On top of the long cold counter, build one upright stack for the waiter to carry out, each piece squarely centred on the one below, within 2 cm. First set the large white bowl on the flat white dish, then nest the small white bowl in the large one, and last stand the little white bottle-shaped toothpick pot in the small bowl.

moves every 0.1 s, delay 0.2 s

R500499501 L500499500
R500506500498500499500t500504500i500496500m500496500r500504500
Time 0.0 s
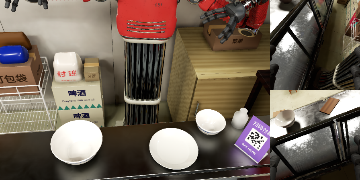C544 R395621488499565424403518517126t518426647i518574647m482574647r482426647e370645579 L588650499422558476464491593126t518574647i518426647m482426647r482574647e658679560

R500518498496500497500t500507500i500493500m500493500r500507500
R501532495494501495500t500510500i500490500m500490500r500510500
R502541491493501494500t500510500i500490500m500490500r500510500
R505545486492501493500t500509500i500490500m500490500r500510500
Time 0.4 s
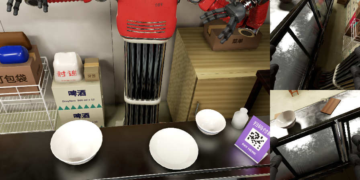C544 R396626488500562422404521517121t518432647i518568647m482568647r482432647e370650579 L588650499422558476464491593126t518574647i518426647m482426647r482574647e658679560

R508547480492502493500t500507500i500490500m500490500r500510500
R512545474493502492500t500505500i500489500m500489500r500511500
R515541468493502492500t500505500i500489500m500489500r500511500
R517536463494501492500t500506500i500489500m500489500r500511500e506513500
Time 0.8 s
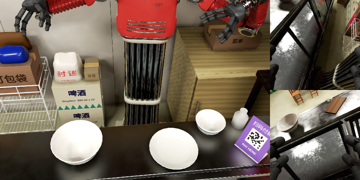C544 R398645480504553415407532516097t518443647i518556647m482556647r482444647e375672582 L588650499422558476464491593126t518574647i518426647m482426647r482574647e658679559

R519531460496501492500t500507500i500489500m500489500r500511500
R520526458497502492500t500508500i500489500m500489500r500511500
R521521457498502492500t500508500i500489500m500489500r500511500
R520518457499502493500t500509500i500488500m500488500r500512500e497490469
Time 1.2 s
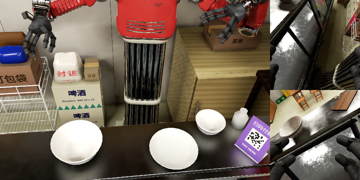C544 R406660464508546412412544515076t518450647i518543647m482543647r482458647e378678582 L588650499422558476464491593126t518574647i518426647m482426647r482574647e658679559

R519514459500502494500t500509500i500495500m500495500r500505500e502498464
R518511460500502494500t500509500i500495500m500495500r500505500e511512459 L500499501
R519509457501502494500t500509500e522525450
R522509453503502494500t500505500e530527444
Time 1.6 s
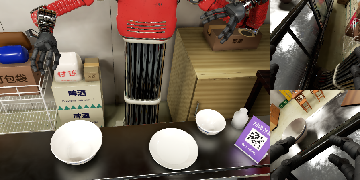C544 R414668447510545411417553517055t518461647i518532647m482532647r482468647e377675570 L588650499422558476464491593126t518574647i518426647m482426647r482574647e658679560

R524507451504502494500t500506500
R525506451505503495500t500504499i500494499m500494499r500506499
R524506451506503496500t500502500i500499500m500499500r500501500
R524506452507503496500t500501500
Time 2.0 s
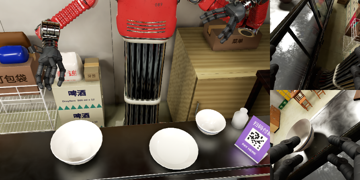C544 R422672430512547412422558521046t518468647i518530647m482530647r482470647e388684547 L588650499422558476464491593126t518574647i518426647m482426647r482574647e658679560

R521506456507503497500i500502500m500502500r500498500
R519507461507503498500
R514509470506503499500
R509510480505502499500
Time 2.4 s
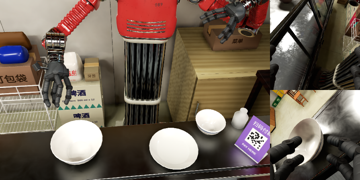C544 R434676408511555417426560530042t518471647i518528647m482528647r482472647e402684526 L588650499422558476464491593126t518574647i518426647m482426647r482574647e658679560

R503506491503501500500
hold
R499498501500501500500
hold
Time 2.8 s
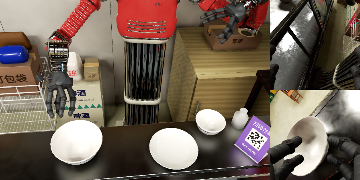C544 R437680400510560421427559535042t518471647i518529647m482529647r482471647e410681517 L588650499422558476464491593126t518574647i518426647m482426647r482574647e658679560

hold
hold
R499499501
hold
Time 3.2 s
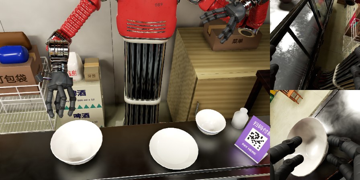C544 R437680400509560421428559536042t518471647i518529647m482529647r482471647e410681517 L588650499422558476464491593126t518574647i518426647m482426647r482574647e658679560

R498498502
hold
hold
hold
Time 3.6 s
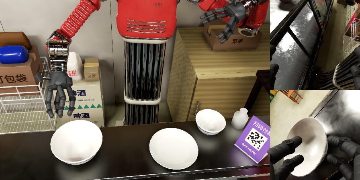C544 R436680400509560421428559536042t518471647i518529647m482529647r482471647e410681517 L588650499422558476464491593126t518574647i518426647m482426647r482574647e658679560

R501507497t500504500i500496500m500496500r500504500
R502516493t500506500i500495500m500495500r500505500
R503524490i500495500m500495500r500505500
R503523490t500505500i500495500m500495500r500505500
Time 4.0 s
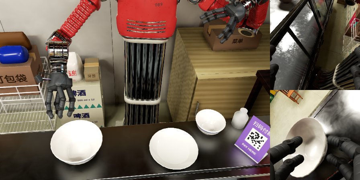C544 R437682399509560421428559536038t518473647i518527647m482527647r482473647e410682517 L588650499422558476464491593126t518574647i518426647m482426647r482574647e658679560

R503522491t500503499i500496499m500496499r500504499
R503519493t500511496i500485495m500485495r500515495e509508498
R503515495t500501500i500498500m500498500r500502500e508507499
R502510497t500504499i500494498m500494498r500506498e506505499
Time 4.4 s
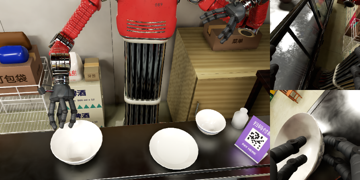C544 R438692395509560421428559536026t518479646i518521646m482521646r482479646e413684517 L588650499422558476464491593126t518574647i518426647m482426647r482574647e658679560

R501504498500500500500t500496502i500505502m500505502r500495502
hold
R500498501i500504502m500504502r500496502
hold
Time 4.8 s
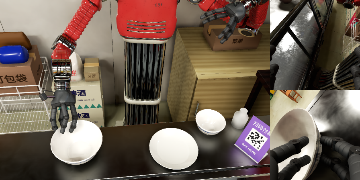C544 R439696393509560421428559536019t518482646i518517645m482517645r482483645e415686516 L588650499422558476464491593126t518574647i518426647m482426647r482574647e658679560

hold
hold
R500498501
R501498501
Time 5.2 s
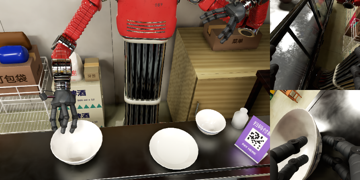C544 R439696394509560421428559536024t518480647i518520647m482520647r482480647e415686516 L588650499422558476464491593126t518574647i518426647m482426647r482574647e658679560

hold
hold
hold
Rt500503500i500496500m500496500r500504500
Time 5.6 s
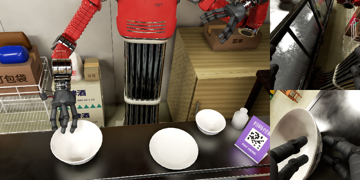C544 R439696394509560421428559536024t518480647i518520647m482520647r482480647e416686516 L588650499422558476464491593126t518574647i518426647m482426647r482574647e658679560

Rt500505500i500495500m500495500r500505500
R500499501i500495500m500495500r500505500
Rt500505500i500495500m500495500r500505500
Rt500505500i500495500m500495500r500505500
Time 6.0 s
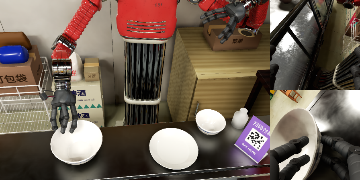C544 R439696394509560421428559536017t518484647i518517647m482517647r482483647e416686516 L588650499422558476464491593126t518574647i518426647m482426647r482574647e658679560

Rt500505500i500495500m500495500r500505500
Rt500505500i500500499m500495500r500505500
Rt500505500m500495500r500505500
Rt500505500i500501500m500495500r500505500
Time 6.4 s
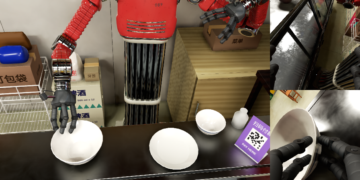C544 R439696394509560421428559536007t518490647i518512647m482511647r482489647e416686516 L588650499422558476464491593126t518574647i518426647m482426647r482574647e658679560

Rt500501500i500499500m500498499r500502499
Rt500511494i500482492m500481490r500518490
Rt500522486i500466481m500466478r500533478
R501498500t500528480i500460472m500458468r500541468
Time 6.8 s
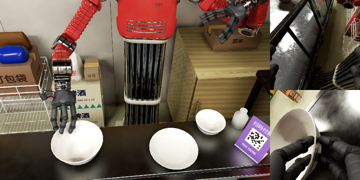C544 R439696394509560421428559536004t518493647i518513646m482509647r482491647e416686516 L588650499422558476464491593126t518574647i518426647m482426647r482574647e658679560

R504492501i500462474m500460469r500540469
R509485501i500464474r500539470
R518481501i500464475m500460470r500538471
R528480501499499499500
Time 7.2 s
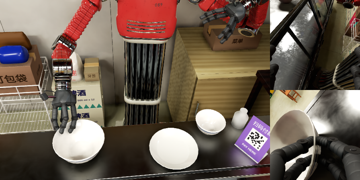C544 R440695393509561421427558537000t518495646i518508645m482508646r482494645e416686516 L588650499422558476464491593126t518574647i518426647m482426647r482574647e658679560

R538481502499498499500i500466477m500461471
R544481501499497499500
R549485501499496499500t500529480i500467478r500539470
R551485501499496499500
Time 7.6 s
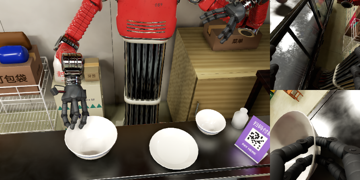C544 R452688393511561421427558535000t518494646i518506644m482506645r482494646e420684512 L588650499422558476464491593126t518574647i518426647m482426647r482574647e658679560

R553487502499495498500
R552488501499495498500e529498488
R552490501499496499500
R552490502499496499500e524491488
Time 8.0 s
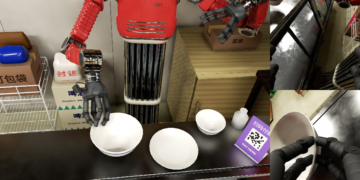C544 R474684393516561422425559530000t518494646i518506644m482507645r482494646e429682506 L588650499422558476464491593126t518574647i518426647m482426647r482574647e658679560

R552491502499495499500e519487488
R551493502499495499500t500529479i500468479m500462472e521488489
R551496502499496499500e522485488
R550497502499496499500e523485489
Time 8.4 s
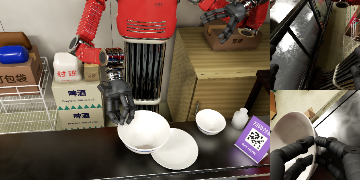C544 R496681393521561423423559525000t518494646i518506644m482507645r482494646e440678501 L588650499422558476464491593126t518574647i518426647m482426647r482574647e658679560

R546499501499497498500e521485491
R539503502499498498500e519489493
R526507502499498499500e515497497
R517510502
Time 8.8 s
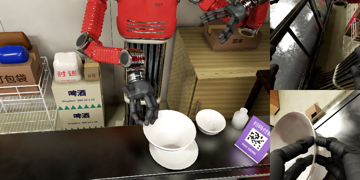C544 R516681392524560424422559522000t518494646i518507644m482507645r482494646e450672496 L588650499422558476464491593126t518574647i518426647m482426647r482574647e658679560

R508505502
R502500502
hold
Rt500530479i500469480r500539469
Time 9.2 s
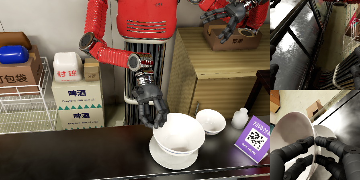C544 R523685392525560424422559521000t518494646i518507644m482507645r482494646e455671496 L588650499422558476464491593126t518574647i518426647m482426647r482574647e658679560

hold
hold
R497505500502500498500
R495513499505500498500
R495516499505500498500
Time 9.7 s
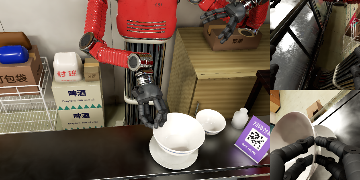C544 R523685392525560424422559520000t518494646i518507644m482507645r482494646e455671496 L588650499422558476464491593126t518574647i518426647m482426647r482574647e658679560

R498512500503500498500
R500509502
R500505502
R500501502
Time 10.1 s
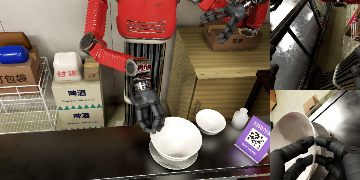C544 R521692391526565429423558524000t518494646i518507644m482507645r482494646e456672496 L588650499422558476464491593126t518574647i518426647m482426647r482574647e658679560

hold
Rt500530478i500469481m500462473
hold
R500500501500500501500t500524484i500476487m500470481r500532478
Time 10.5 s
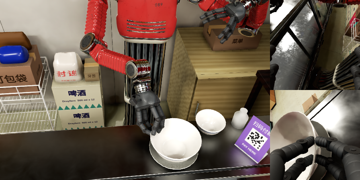C544 R521694392527565429423559524000t518494646i518507644m482506645r482494646e456673496 L588650499422558476464491593126t518574647i518426647m482426647r482574647e658679560

R500499501t500509495i500491496m500489495r500512494
Rt500499500i500500501m500500501r500500501
Ri500501500m500501500r500499500
R499499501t500500499m500501500
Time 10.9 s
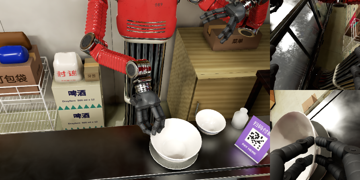C544 R522693392526565429422558524000t518493646i518507644m482506645r482492646e456673496 L588650499422558476464491593126t518574647i518426647m482426647r482574647e658679560

R498497502t500501499i500501500m500501500r500501499
R498493503t500499499i500504500m500503500r500499499
R497487505t500493500i500510501m500508500r500493499
R496480506t500488500i500516502m500514500r500488499
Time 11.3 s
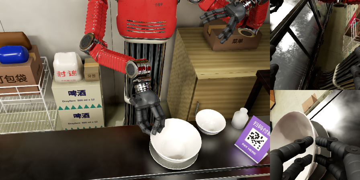C544 R521693392526565429422558525002t518490646i518508644m482508645r482490647e456673496 L588650499422558476464491593126t518574647i518426647m482426647r482574647e658679560

R494477508t500487501i500516502m500514501r500487500
R494478508t500491500r500490500
R497486506i500505501r500494501
Rt500498500i500501501
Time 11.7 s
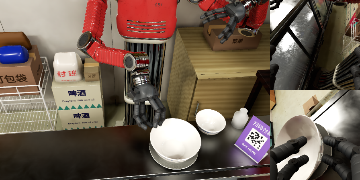C544 R519686395526565428422558524030t518478646i518524646m482522646r482479646e453671496 L588650499422558476464491593126t518574647i518426647m482426647r482574647e658679560

Ri500499500
hold
R500497501i500499500 L500499499t500498500i500502500m500502500r500498500
R498492505 L498503489500497500500t500497501i500504502m500504502r500496502
R496486511 L497507478500493499500t500491503i500514504m500514504r500486504
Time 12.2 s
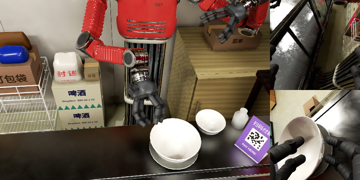C544 R519684395526565429422558525035t518475646i518526646m482524646r482475647e451670496 L588650499422558476464491593126t518574647i518426647m482426647r482574647e658679560

R493480519 L496511466500488498500t500499500i500501500m500501500r500499500
R490477526 L495512459500485498500t500495501i500509502m500509502r500491502
R487475534 L494514455500483498500t500504498i500494497m500494497r500506497
R485475540e477506506 L493514453500481498500t500503499
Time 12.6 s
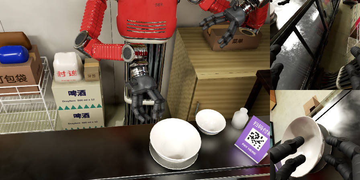C544 R517679399526565429422558524035t518475646i518525647m482524646r482475647e448670496 L587653490425559469456491589117t518568648i518435649m482435649r482565649e659677559

R483478546 L493514453500480498500
R483482548501500500500 L494513455500480498500i500497499m500497499r500503499
R482483549 L494512456499481498500
R482486549 L494512457499481498500
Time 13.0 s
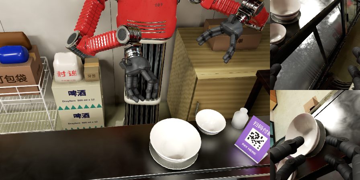C544 R511670415526565428422558524035t518475646i518525647m482524646r482475647e438672498 L585660470437562452434492575125t518571647i518430647m482430647r482570647e662667554

R481488551 L493513456500480497500
R481490550 L493513456500480497500
R483492546e475496509 L493513455500480498500e469523457
R485493541e476492508 L493514454500480498500
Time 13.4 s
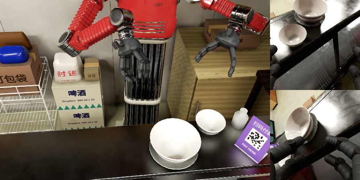C544 R504664436526565428422558524035t518475646i518525647m482524646r482475647e427674503 L583666451455564438416494555126t518572647i518429647m482429646r482571647e657668541

R488495533e481493507 L492516452500480497500
R491496525e484493506 L492517450500480497500
R495498514e490494503 L493517453500483498500
L494517458500486498500
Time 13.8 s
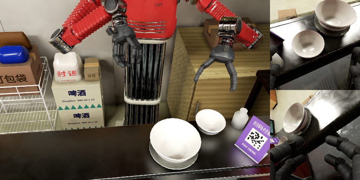C544 R498661453526565428422558524035t518475646i518525647m482524646r482475647e418672506 L580672431476566428404497529126t518572647i518429647m482429647r482571647e643676524

L495516468499490499500
R501498501 L497514477
L499508488499498500500
hold
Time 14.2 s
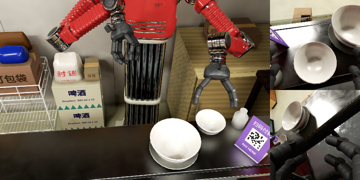C544 R496661456526565429422558525035t518475646i518525647m482524646r482475647e415670507 L578680413493566425400500510126t518572647i518429647m482429647r482571647e630679512

hold
L500498502500500500500
L500500501
L499508498
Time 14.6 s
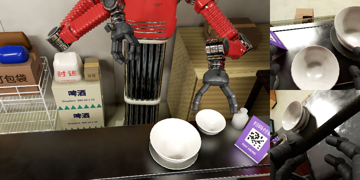C544 R496661456526565429422558525035t518475646i518525647m482524646r482475647e415670507 L578682410494566425400500508126t518572647i518429647m482429647r482571647e628680511

L498517495
L498522494
L498521494
L499517495
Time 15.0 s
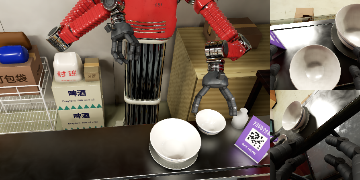C544 R496661456526565429422558525035t518475646i518525647m482524646r482475647e415670507 L578686409494566425400500508126t518572647i518429647m482429647r482571647e628681511

L499511497
L500506499
hold
hold
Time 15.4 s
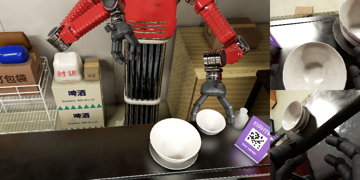C544 R496661456526565429422558525035t518475646i518525647m482524646r482475647e415670507 L577694406494566425400500508126t518572647i518429647m482429647r482571647e627684512

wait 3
L500497502
hold
L500497502
hold
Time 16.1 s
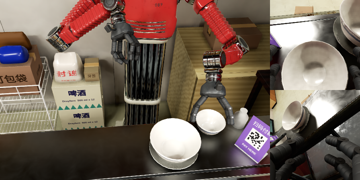C544 R496661456526565429422558525035t518475646i518525647m482524646r482475647e415670507 L577694406494566425400500508126t518572647i518429647m482429647r482571647e627684512

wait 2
Lt500496500i500504500m500504500r500496500
Lt500493500i500507500m500507500r500493500
Lt500490500i500510500m500510500r500490500
Lt500490500i500510500m500510500r500490500
Lt500492500i500510500m500510500r500490500
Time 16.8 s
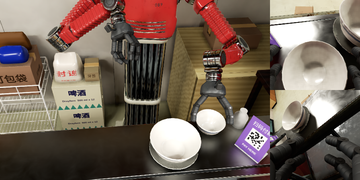C544 R496661456526565429422558525035t518475646i518525647m482524646r482475647e415670507 L577694407494566425400500508119t518568647i518433647m482432647r482567647e627684512

Lt500494500i500505500m500499500r500501500
Lt500501500i500501500m500503501r500497501
Lt500499501i500512501m500516502r500484502
Lt500486502i500531500m500536501r500464501
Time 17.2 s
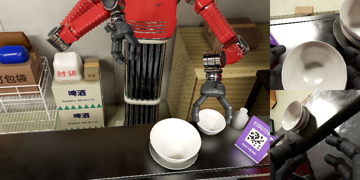C544 R496661456526565429422558525035t518475646i518525647m482524646r482475647e415670507 L577694407494566425400500508096t518557647i518444647m482437646r482562646e627684512

Lt500470500i500548493m500554494r500446494
Lt500472499i500541491m500557493r500445493
Lt500516498i500475500m500507500r500495500
L499494501t500523499m500509500r500496500
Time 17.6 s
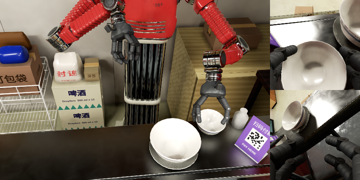C544 R496661456526565429422558525035t518475646i518525647m482524646r482475647e415670507 L577694406494566425400500508056t518543649i518471647m482439646r482559647e627684512

L499487501m500510500r500495500
L498477500t500505498m500512500r500492500
L497468499m500513501r500490501
L492461496500501500500m500514501r500488501e490486484
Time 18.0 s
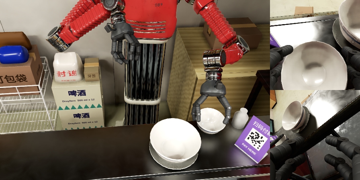C544 R497661456526565429422558525035t518475646i518525647m482524646r482475647e415670507 L577692406494566425400500508087t518554647i518451648m482439646r482561646e627683512

L486456491500503500500m500515501r500487502
L477456485500503500500m500516501r500486502
L469461479500503500500m500517502r500485502
L462472475500504500500m500518502r500483502
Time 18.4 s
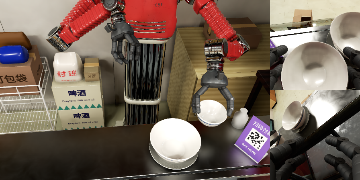C544 R497661456526565429422558525035t518475646i518525647m482524646r482475647e415670507 L574678404492566425400500510092t518555646i518446647m482439645r482561645e623677505

L458483473500504500500m500519502r500482503
L456495472500503500500m500521502r500481503
L456506472499503500500m500522501r500480502
L461517474499503500500m500523501r500479502e462498490
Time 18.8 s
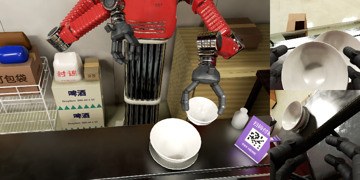C544 R496661456526565429422558525035t518475646i518525647m482524646r482475647e415670507 L559666394489566426401500515092t518555646i518446647m482440645r482561645e609667494

L469524480499503500500m500524501r500478502e470504495
L480525488m500525501r500477502e480508499
L489524494m500526501r500476501e491507501
L496517498500501500500m500527501r500475501e500504502
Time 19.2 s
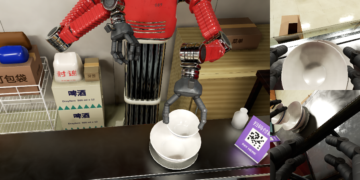C544 R496661456526565429422558525035t518475646i518525647m482524646r482475647e415670507 L542672383486566427402500519092t518555646i518446647m482440646r482560646e593665489

Lm500528501r500474501
Lm500530501r500473501
Lm500531501
L500498502m500532500r500472501
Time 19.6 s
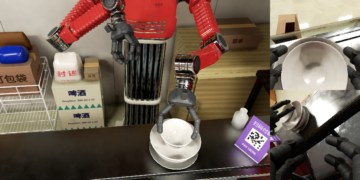C544 R496661456526565429422558525035t518475646i518525647m482524646r482475647e415670507 L539680381485566427402500520092t518555646i518446647m482440646r482559646e591666490

Lm500533500r500471501
Lm500534500r500470501
Lt500503501i500497500m500532501r500472502
L500504501t500504500i500495500m500530501r500473502
L500512500
L500518500t500502500r500473502
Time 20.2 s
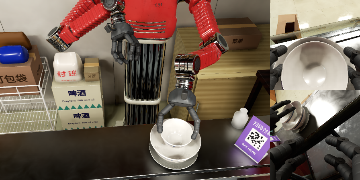C544 R496661456526565429422558525035t518475646i518525647m482524646r482475647e415670507 L539680381485566427402500521096t518556647i518445647m482440646r482559646e591666490

L500517501m500531501
L500514501
L500511501r500473502
L500508502
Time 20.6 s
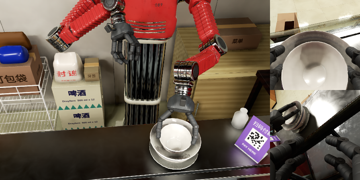C544 R496661456526565429422558525035t518475646i518525647m482524646r482475647e415670507 L539688380485566427402500521102t518559647i518441647m482440646r482560646e591669491

L500506502
hold
hold
Lt500501500i500498500m500530501r500474503
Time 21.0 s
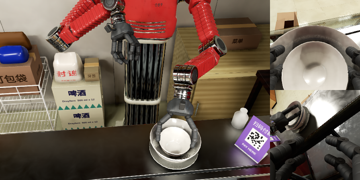C544 R496661456526565429422558525035t518475646i518525647m482524646r482475647e415670507 L539692380485566427402500520102t518559647i518441647m482440647r482560646e591671491

L500498502t500505500i500495500m500526503r500477505
Lt500508500i500492500m500522505r500482506
L501497503t500510500i500490500m500517506r500486506
Lm500516505r500488505
Lm500514504r500489504
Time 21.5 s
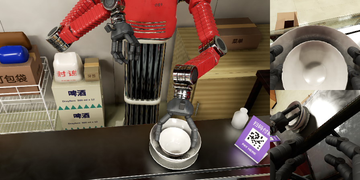C544 R496661456526565429422558525035t518475646i518525647m482524646r482475647e415670507 L539692381485566427402500521111t518564647i518437647m482440648r482561648e591671491

Lm500512503r500490503
Lm500509502r500490502
Lm500508502r500492502
Lm500506501r500493501
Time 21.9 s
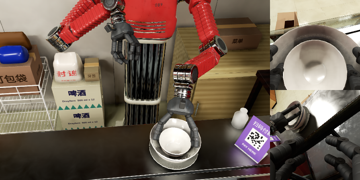C544 R496661456526565429422558525035t518475646i518525647m482524646r482475647e415670507 L539691381485566427402500520125t518571647i518429647m482439651r482564650e592671491

Lm500504500r500495500
Lm500502500r500496500
Lm500501499r500498499
Lm500499499r500500499
L500496501m500498499r500501499
L500494501m500497499r500503499
L500492502m500495498r500504499
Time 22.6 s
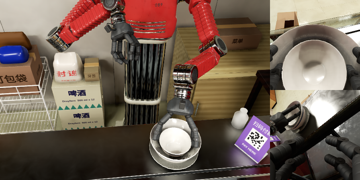C544 R496661456526565429422558525035t518475646i518525647m482524646r482475647e415670507 L539691381485566427402500520125t518571647i518429647m482437649r482563649e591671491

L500490502m500495498r500506499
L500488501m500495499r500505499
L500487501m500497499
L500486501
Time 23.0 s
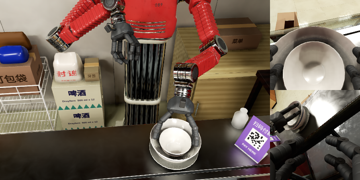C544 R496661456526565429422558525035t518475646i518525647m482524646r482475647e415670507 L539689381485566427402500520125t518571647i518429647m482433647r482567648e592670491

L500484501
L500489501
hold
L500499502
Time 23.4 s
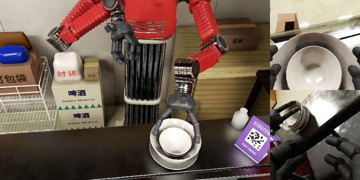C544 R496661456526565429422558525035t518475646i518525647m482524646r482475647e415670507 L539684381485566427402500520125t518571647i518429647m482430647r482570647e592668490

hold
L502497502t500498500i500501500m500502500r500499500
L509492507499499500500t500494500i500505500m500505500r500496500
L518486514499497500500t500491500i500508500m500508500r500493500
L530485521499496500500t500490500i500510500m500510500r500490500e527509509
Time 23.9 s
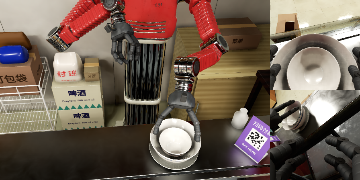C544 R496661456526565429422558525035t518475646i518525647m482524646r482475647e415670507 L539683381485566427402500521125t518570647i518430647m482430647r482570647e592667490

L540486526500495500500t500491500i500510500m500511500r500490500
L546489529500494500500t500494500i500511500m500511500r500490500
L548490529499493500500t500495500i500511500m500511500r500490500
L549492530499492500500t500495500i500511500m500511500r500490500
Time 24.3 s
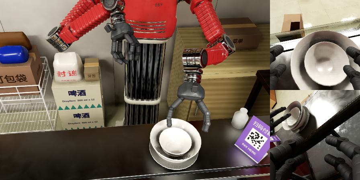C544 R496661456526565429422558525035t518475646i518525647m482524646r482475647e415670507 L551678388489565425401500515102t518559647i518440647m482442647r482559647e603670494

L549493530499492500500t500494500i500511500m500512500r500490500
L551494530500492500500t500493500i500511500m500512500r500490500e537507525
L551495530500492500500t500492500i500511500m500510500r500489500
L551496529500492500500t500492500i500504500m500505500r500490500
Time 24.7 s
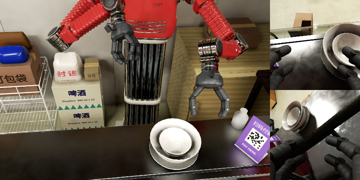C544 R496661456526565429422558525035t518475646i518525647m482524646r482475647e415670507 L571675400497564423400500505082t518552647i518454647m482455647r482548647e620673502

L551497528499492500500t500491500i500505500m500504500r500496500
L546499526499494500500t500492500m500502500r500497500
L542501523500495500500t500498499i500506499m500506499r500494499
L533504516500497500500t500489498i500520496m500519496r500479496
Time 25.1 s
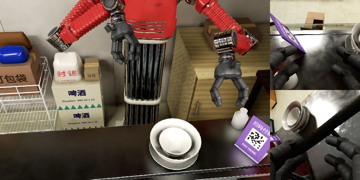C544 R496661456526565429422558525035t518475646i518525647m482524646r482475647e415670507 L593674412505563423400500493064t518542647i518462647m482464647r482537647e636674514

L525505510500498500500t500497500i500501500m500499500r500500499
L514503505m500495501
hold
Li500495500r500505501
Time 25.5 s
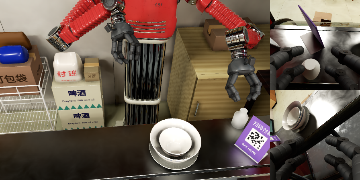C544 R497661456526565429422558525035t518475646i518525647m482524646r482475647e415670507 L608676419509563423401500488041t518533646i518475645m482475645r482525645e646673525

L499499501
hold
hold
L500499501
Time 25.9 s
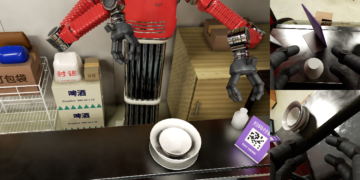C544 R496661456526565429422558525035t518475646i518525647m482524646r482475647e415670507 L609676419509563423401500488053t518535647i518466646m482466647r482535647e646673525

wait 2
L501508497t500496500i500503500m500503500r500496500
L502516492t500496499i500505499m500505499r500495499
L501520490t500487497i500518496m500519496r500481496
L501518491t500498500i500501500m500502500r500498500
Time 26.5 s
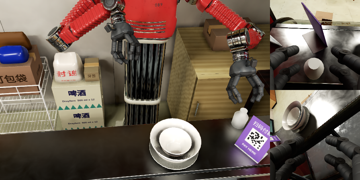C544 R496661456526565429422558525035t518475646i518525647m482524646r482475647e415670507 L609679418509563423401500488050t518533647i518466646m482467647r482534647e646673526

L501513494t500495499i500507499m500507499r500493499
L501510496t500505501i500494502m500492502r500507502
L500505498
Lt500504501m500494501
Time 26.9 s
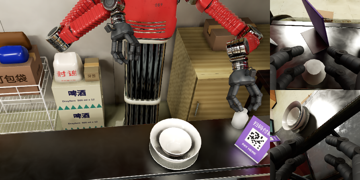C544 R496661456526565429422558525035t518475646i518525647m482524646r482475647e415670507 L609686414509563423401500488036t518526646i518475645m482476645r482525646e645676525

L500499501
hold
Lt500499500i500501500m500502500r500498500
Lt500495500i500505500m500505500r500494500
Lt500492500i500508500m500509500r500491500
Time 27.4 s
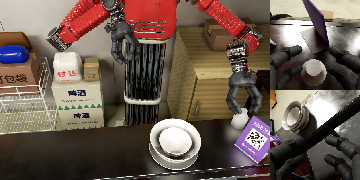C544 R496661456526565429422558525035t518475646i518525647m482524646r482475647e415670507 L609687414509563423401500488044t518531646i518471646m482470646r482530647e644677525

Lt500490500i500511500m500511500r500489500
Li500505500m500506500r500495500
Lt500495500i500505500m500505500r500494500
Lt500498499i500503499m500504499r500495498
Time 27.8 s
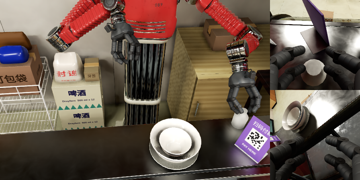C544 R496661456526565429422558525035t518475646i518525647m482524646r482475647e415670507 L610687414509563423401500488029t518523646i518477646m482477647r482522647e644677525

Lt500491497i500515495m500516495r500483494
Lt500484493i500525489m500527488r500473487
Lt500482492i500526487m500531485r500469485
L500497501t500491495i500514493m500528487r500472487
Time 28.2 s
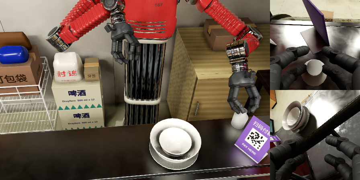C544 R496661456526565429422558525035t518475646i518525647m482524646r482475647e415670507 L610687414509563423401500488016t518517645i518484645m482479647r482519647e644677525

L498491500t500498499i500503499m500522491r500479491
L495484498t500505502i500493503m500512496r500489496
L489479495500501500500t500510503i500486505m500504499r500496499
L481474492500502500500t500509503
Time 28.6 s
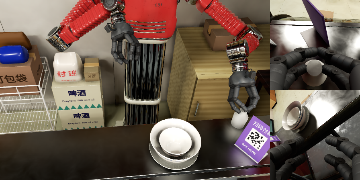C544 R497661456526565429422558525035t518475646i518525647m482524646r482475647e415670507 L609686413509563423401500488000t518509642i518497640m482480646r482518646e644676525

L471472488500503500500t500502501i500497501m500510497r500489497
L464472484500504500500t500492497i500511495m500519492r500481492e474495470
L459474481500506500500t500483493i500523489m500530486r500471486e470494468
L457476481500506500500t500484493i500521489m500532485r500469485
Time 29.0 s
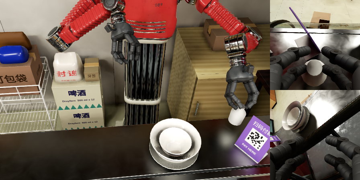C544 R497661456526565429422558525035t518475646i518525647m482524646r482475647e415670507 L602677410507563423400500491016t518517645i518485645m482480647r482519646e639674517

L456478480500506500500t500492497i500511495m500529487r500472487
L453479479499507500500t500500499i500501500m500520492r500480492
L452483479499507500500t500507502i500492504m500510497r500490497
L452486479499507500500t500511503i500486505m500504499r500496499
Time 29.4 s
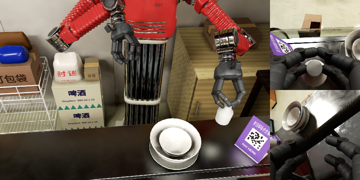C544 R497661456526565429422558525035t518475646i518525647m482524646r482475647e416670507 L584667401501564423400500499000t518508642i518497640m482481646r482518646e626670504

L453489479500507500500t500508503
L453493479500507500500t500499500i500499500m500512496r500488496e462491483
L453497479500506500500t500489496i500515494m500523491r500477491
L454503480499506500500t500480491i500527486m500534483r500466483
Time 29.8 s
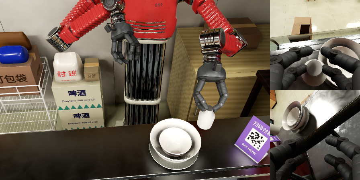C544 R496661456526565429422558525035t518475646i518525647m482524646r482475647e416670507 L564662392493563423400500509015t518517645i518486644m482479647r482519646e611664494

L462511483499505500500i500523487m500534482r500466482
L470518487499504500500t500493497i500510495m500529486r500471486
L483520493t500501500i500500501m500520492r500481492
L492519497500502501500t500508503i500490504m500510497r500491497
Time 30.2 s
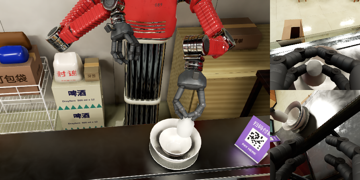C544 R496661456526565429422558525035t518475646i518525647m482524646r482475647e415670507 L544664383487563424402500518000t518508642i518497640m482481646r482518646e596661489

L498511500t500511504i500486505m500504499r500496499
L500503502t500507502i500490503m500507498r500493498
Lt500497498i500503498m500515494r500484494
Lt500487494i500517492m500525489r500475489
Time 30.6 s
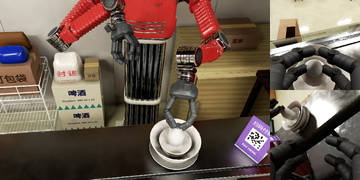C544 R496661456526565429422558525035t518475646i518525647m482524646r482475647e415670507 L539671381484563424402500520008t518515644i518490643m482480646r482519646e592663489

L500498501t500481491i500526486m500534482r500466482
Lm500535482r500465481
Lt500493498i500510496m500529487r500471486
Lt500500501i500500501m500520493r500480492
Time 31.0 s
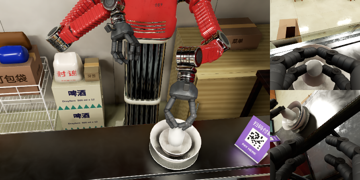C544 R496661456526565429422558525035t518475646i518525647m482524646r482475647e415670507 L539672381484563424402500520000t518508641i518497639m482481646r482518646e592663489

L500500502t500507503i500491504m500510497r500490497
L500508501t500511503i500485505m500504499r500496499
L500515501t500508502i500489504m500506498r500494498
L500517501t500498499i500502499m500515495r500485495
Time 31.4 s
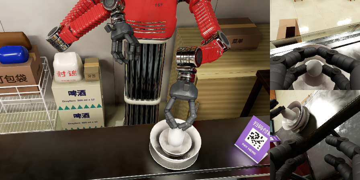C544 R496661456526565429422558525035t518475646i518525647m482524646r482475647e415670507 L539672381484563424402500520002t518512643i518493642m482480646r482519646e592663489

L499515501t500487495i500518492m500526489r500474489
L500512501t500478489i500529483m500537480r500463479
L500510501t500484492i500522487m500536481r500464480
L500507502t500492496i500512493m500532484r500468483
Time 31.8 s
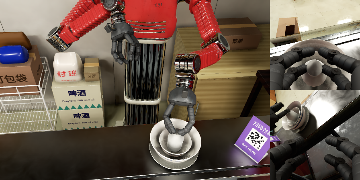C544 R496661456526565429422558525035t518475646i518525647m482524646r482475647e415670507 L539680381484563424402500520000t518509642i518496640m482480646r482518646e593667490

L500504502t500499499i500503499m500523490r500477490
Lt500505502i500493503m500514495r500487495
Lt500512504i500484506m500504499r500496499
Lt500510504
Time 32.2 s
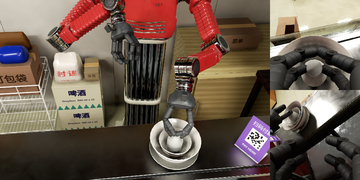C544 R496661456526565429422558525035t518475646i518525647m482524646r482475647e415670507 L539683381484563424402500520000t518509641i518497640m482480646r482518646e593669491

Lt500501500i500498501m500512496r500488496
Lt500487495i500516493m500525490r500475490
Lt500477489i500531483m500537480r500463480
Lt500480490i500528483m500539478r500461477
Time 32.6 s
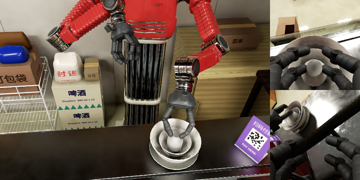C544 R496661456526565429422558525035t518475646i518525647m482524646r482475647e415670507 L539683381484563424402500520014t518517644i518486644m482480646r482519646e593669491

L500497501t500489495i500516491m500536481r500464481
Lt500496498i500506497m500527488r500473487
Lt500503501i500497501m500518493r500482493
Lt500510503i500488505m500508498r500492498
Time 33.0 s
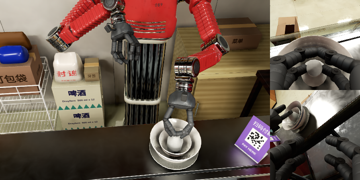C544 R496661456526565429422558525035t518475646i518525647m482524646r482475647e415670507 L539683381484563424402500520000t518508641i518498639m482481646r482518646e593669491

Lt500512504i500485506m500504499r500496499
Lt500512503i500484505m500501499r500500499
Lt500515502i500482503m500492500r500509500
Lt500517501i500480501m500485500r500516500
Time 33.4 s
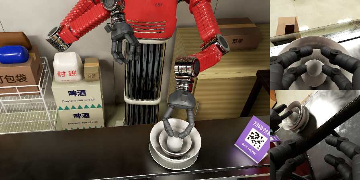C544 R496661456526565429422558525035t518475646i518525647m482524646r482475647e415670507 L539683381484563424402500520016t518518645i518486645m482479647r482519647e593668491

Lt500514501i500483501m500485500r500516500
hold
Lm500495500
hold
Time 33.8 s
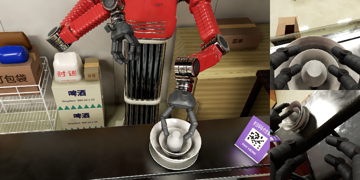C544 R496661456526565429422558525035t518475646i518525647m482524646r482475647e415670507 L539682381484563424402500520055t518536646i518465647m482466646r482534647e593668491

Lt500499500i500500499
L501494505i500501500e500503501
L502487509
L503481515
L504478521
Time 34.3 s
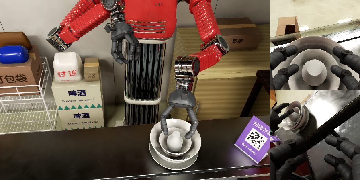C544 R496661456526565429422558525035t518475646i518525647m482524646r482475647e415670507 L539681382484563424402500520057t518537647i518463646m482463646r482537646e593669491

L506477529
L507477537
L508479542
L509482545
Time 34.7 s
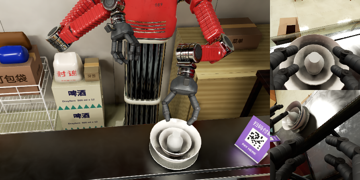C544 R496661456526565429422558525035t518475646i518525647m482524646r482475647e415670507 L541673391484563424402500520057t518537647i518463647m482463646r482537646e599669492

L509487543e520508510
L508490539e518508510
L506493532e513506508
L505495526
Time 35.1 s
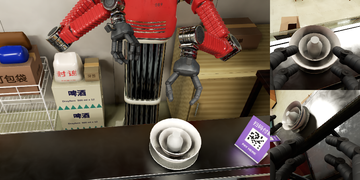C544 R497661456526565429422558525035t518475646i518525647m482524646r482475647e415670507 L545667409484563424402500520057t518537647i518463647m482463646r482537646e609672496

L503497516
L501498507
hold
hold
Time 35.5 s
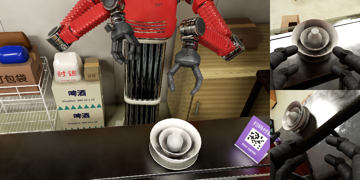C544 R497661456526565429422558525035t518475646i518525647m482524646r482475647e415670507 L547665418484563424402500520057t518537647i518463647m482463646r482537646e614674499

hold
hold
hold
hold
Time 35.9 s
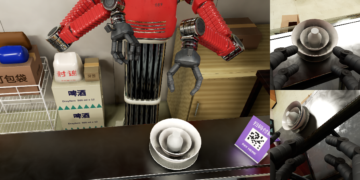C544 R496661456526565429422558525035t518475646i518525647m482524646r482475647e415670507 L547665417484563424402500520057t518537647i518463647m482463646r482537646e614673499

hold
hold
hold
hold
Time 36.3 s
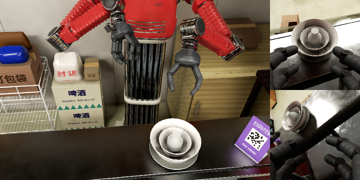C544 R496661456526565429422558525035t518475646i518525647m482524646r482475647e415670507 L547665417484563424402500520057t518537647i518463647m482463646r482537646e614673499

hold
hold
hold
hold
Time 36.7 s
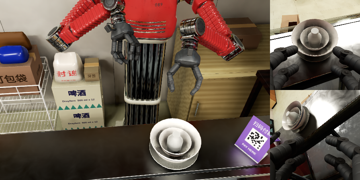C544 R496661456526565429422558525035t518475646i518525647m482524646r482475647e415670507 L547665417484563424402500520057t518537647i518463647m482463646r482537646e614673499

hold
hold
hold
hold
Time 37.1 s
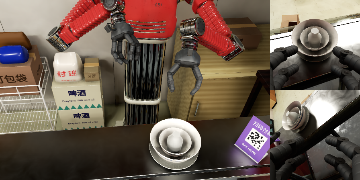C544 R496661456526565429422558525035t518475646i518525647m482524646r482475647e415670507 L547665417484563424402500520057t518537647i518463647m482463646r482537646e614673499

done
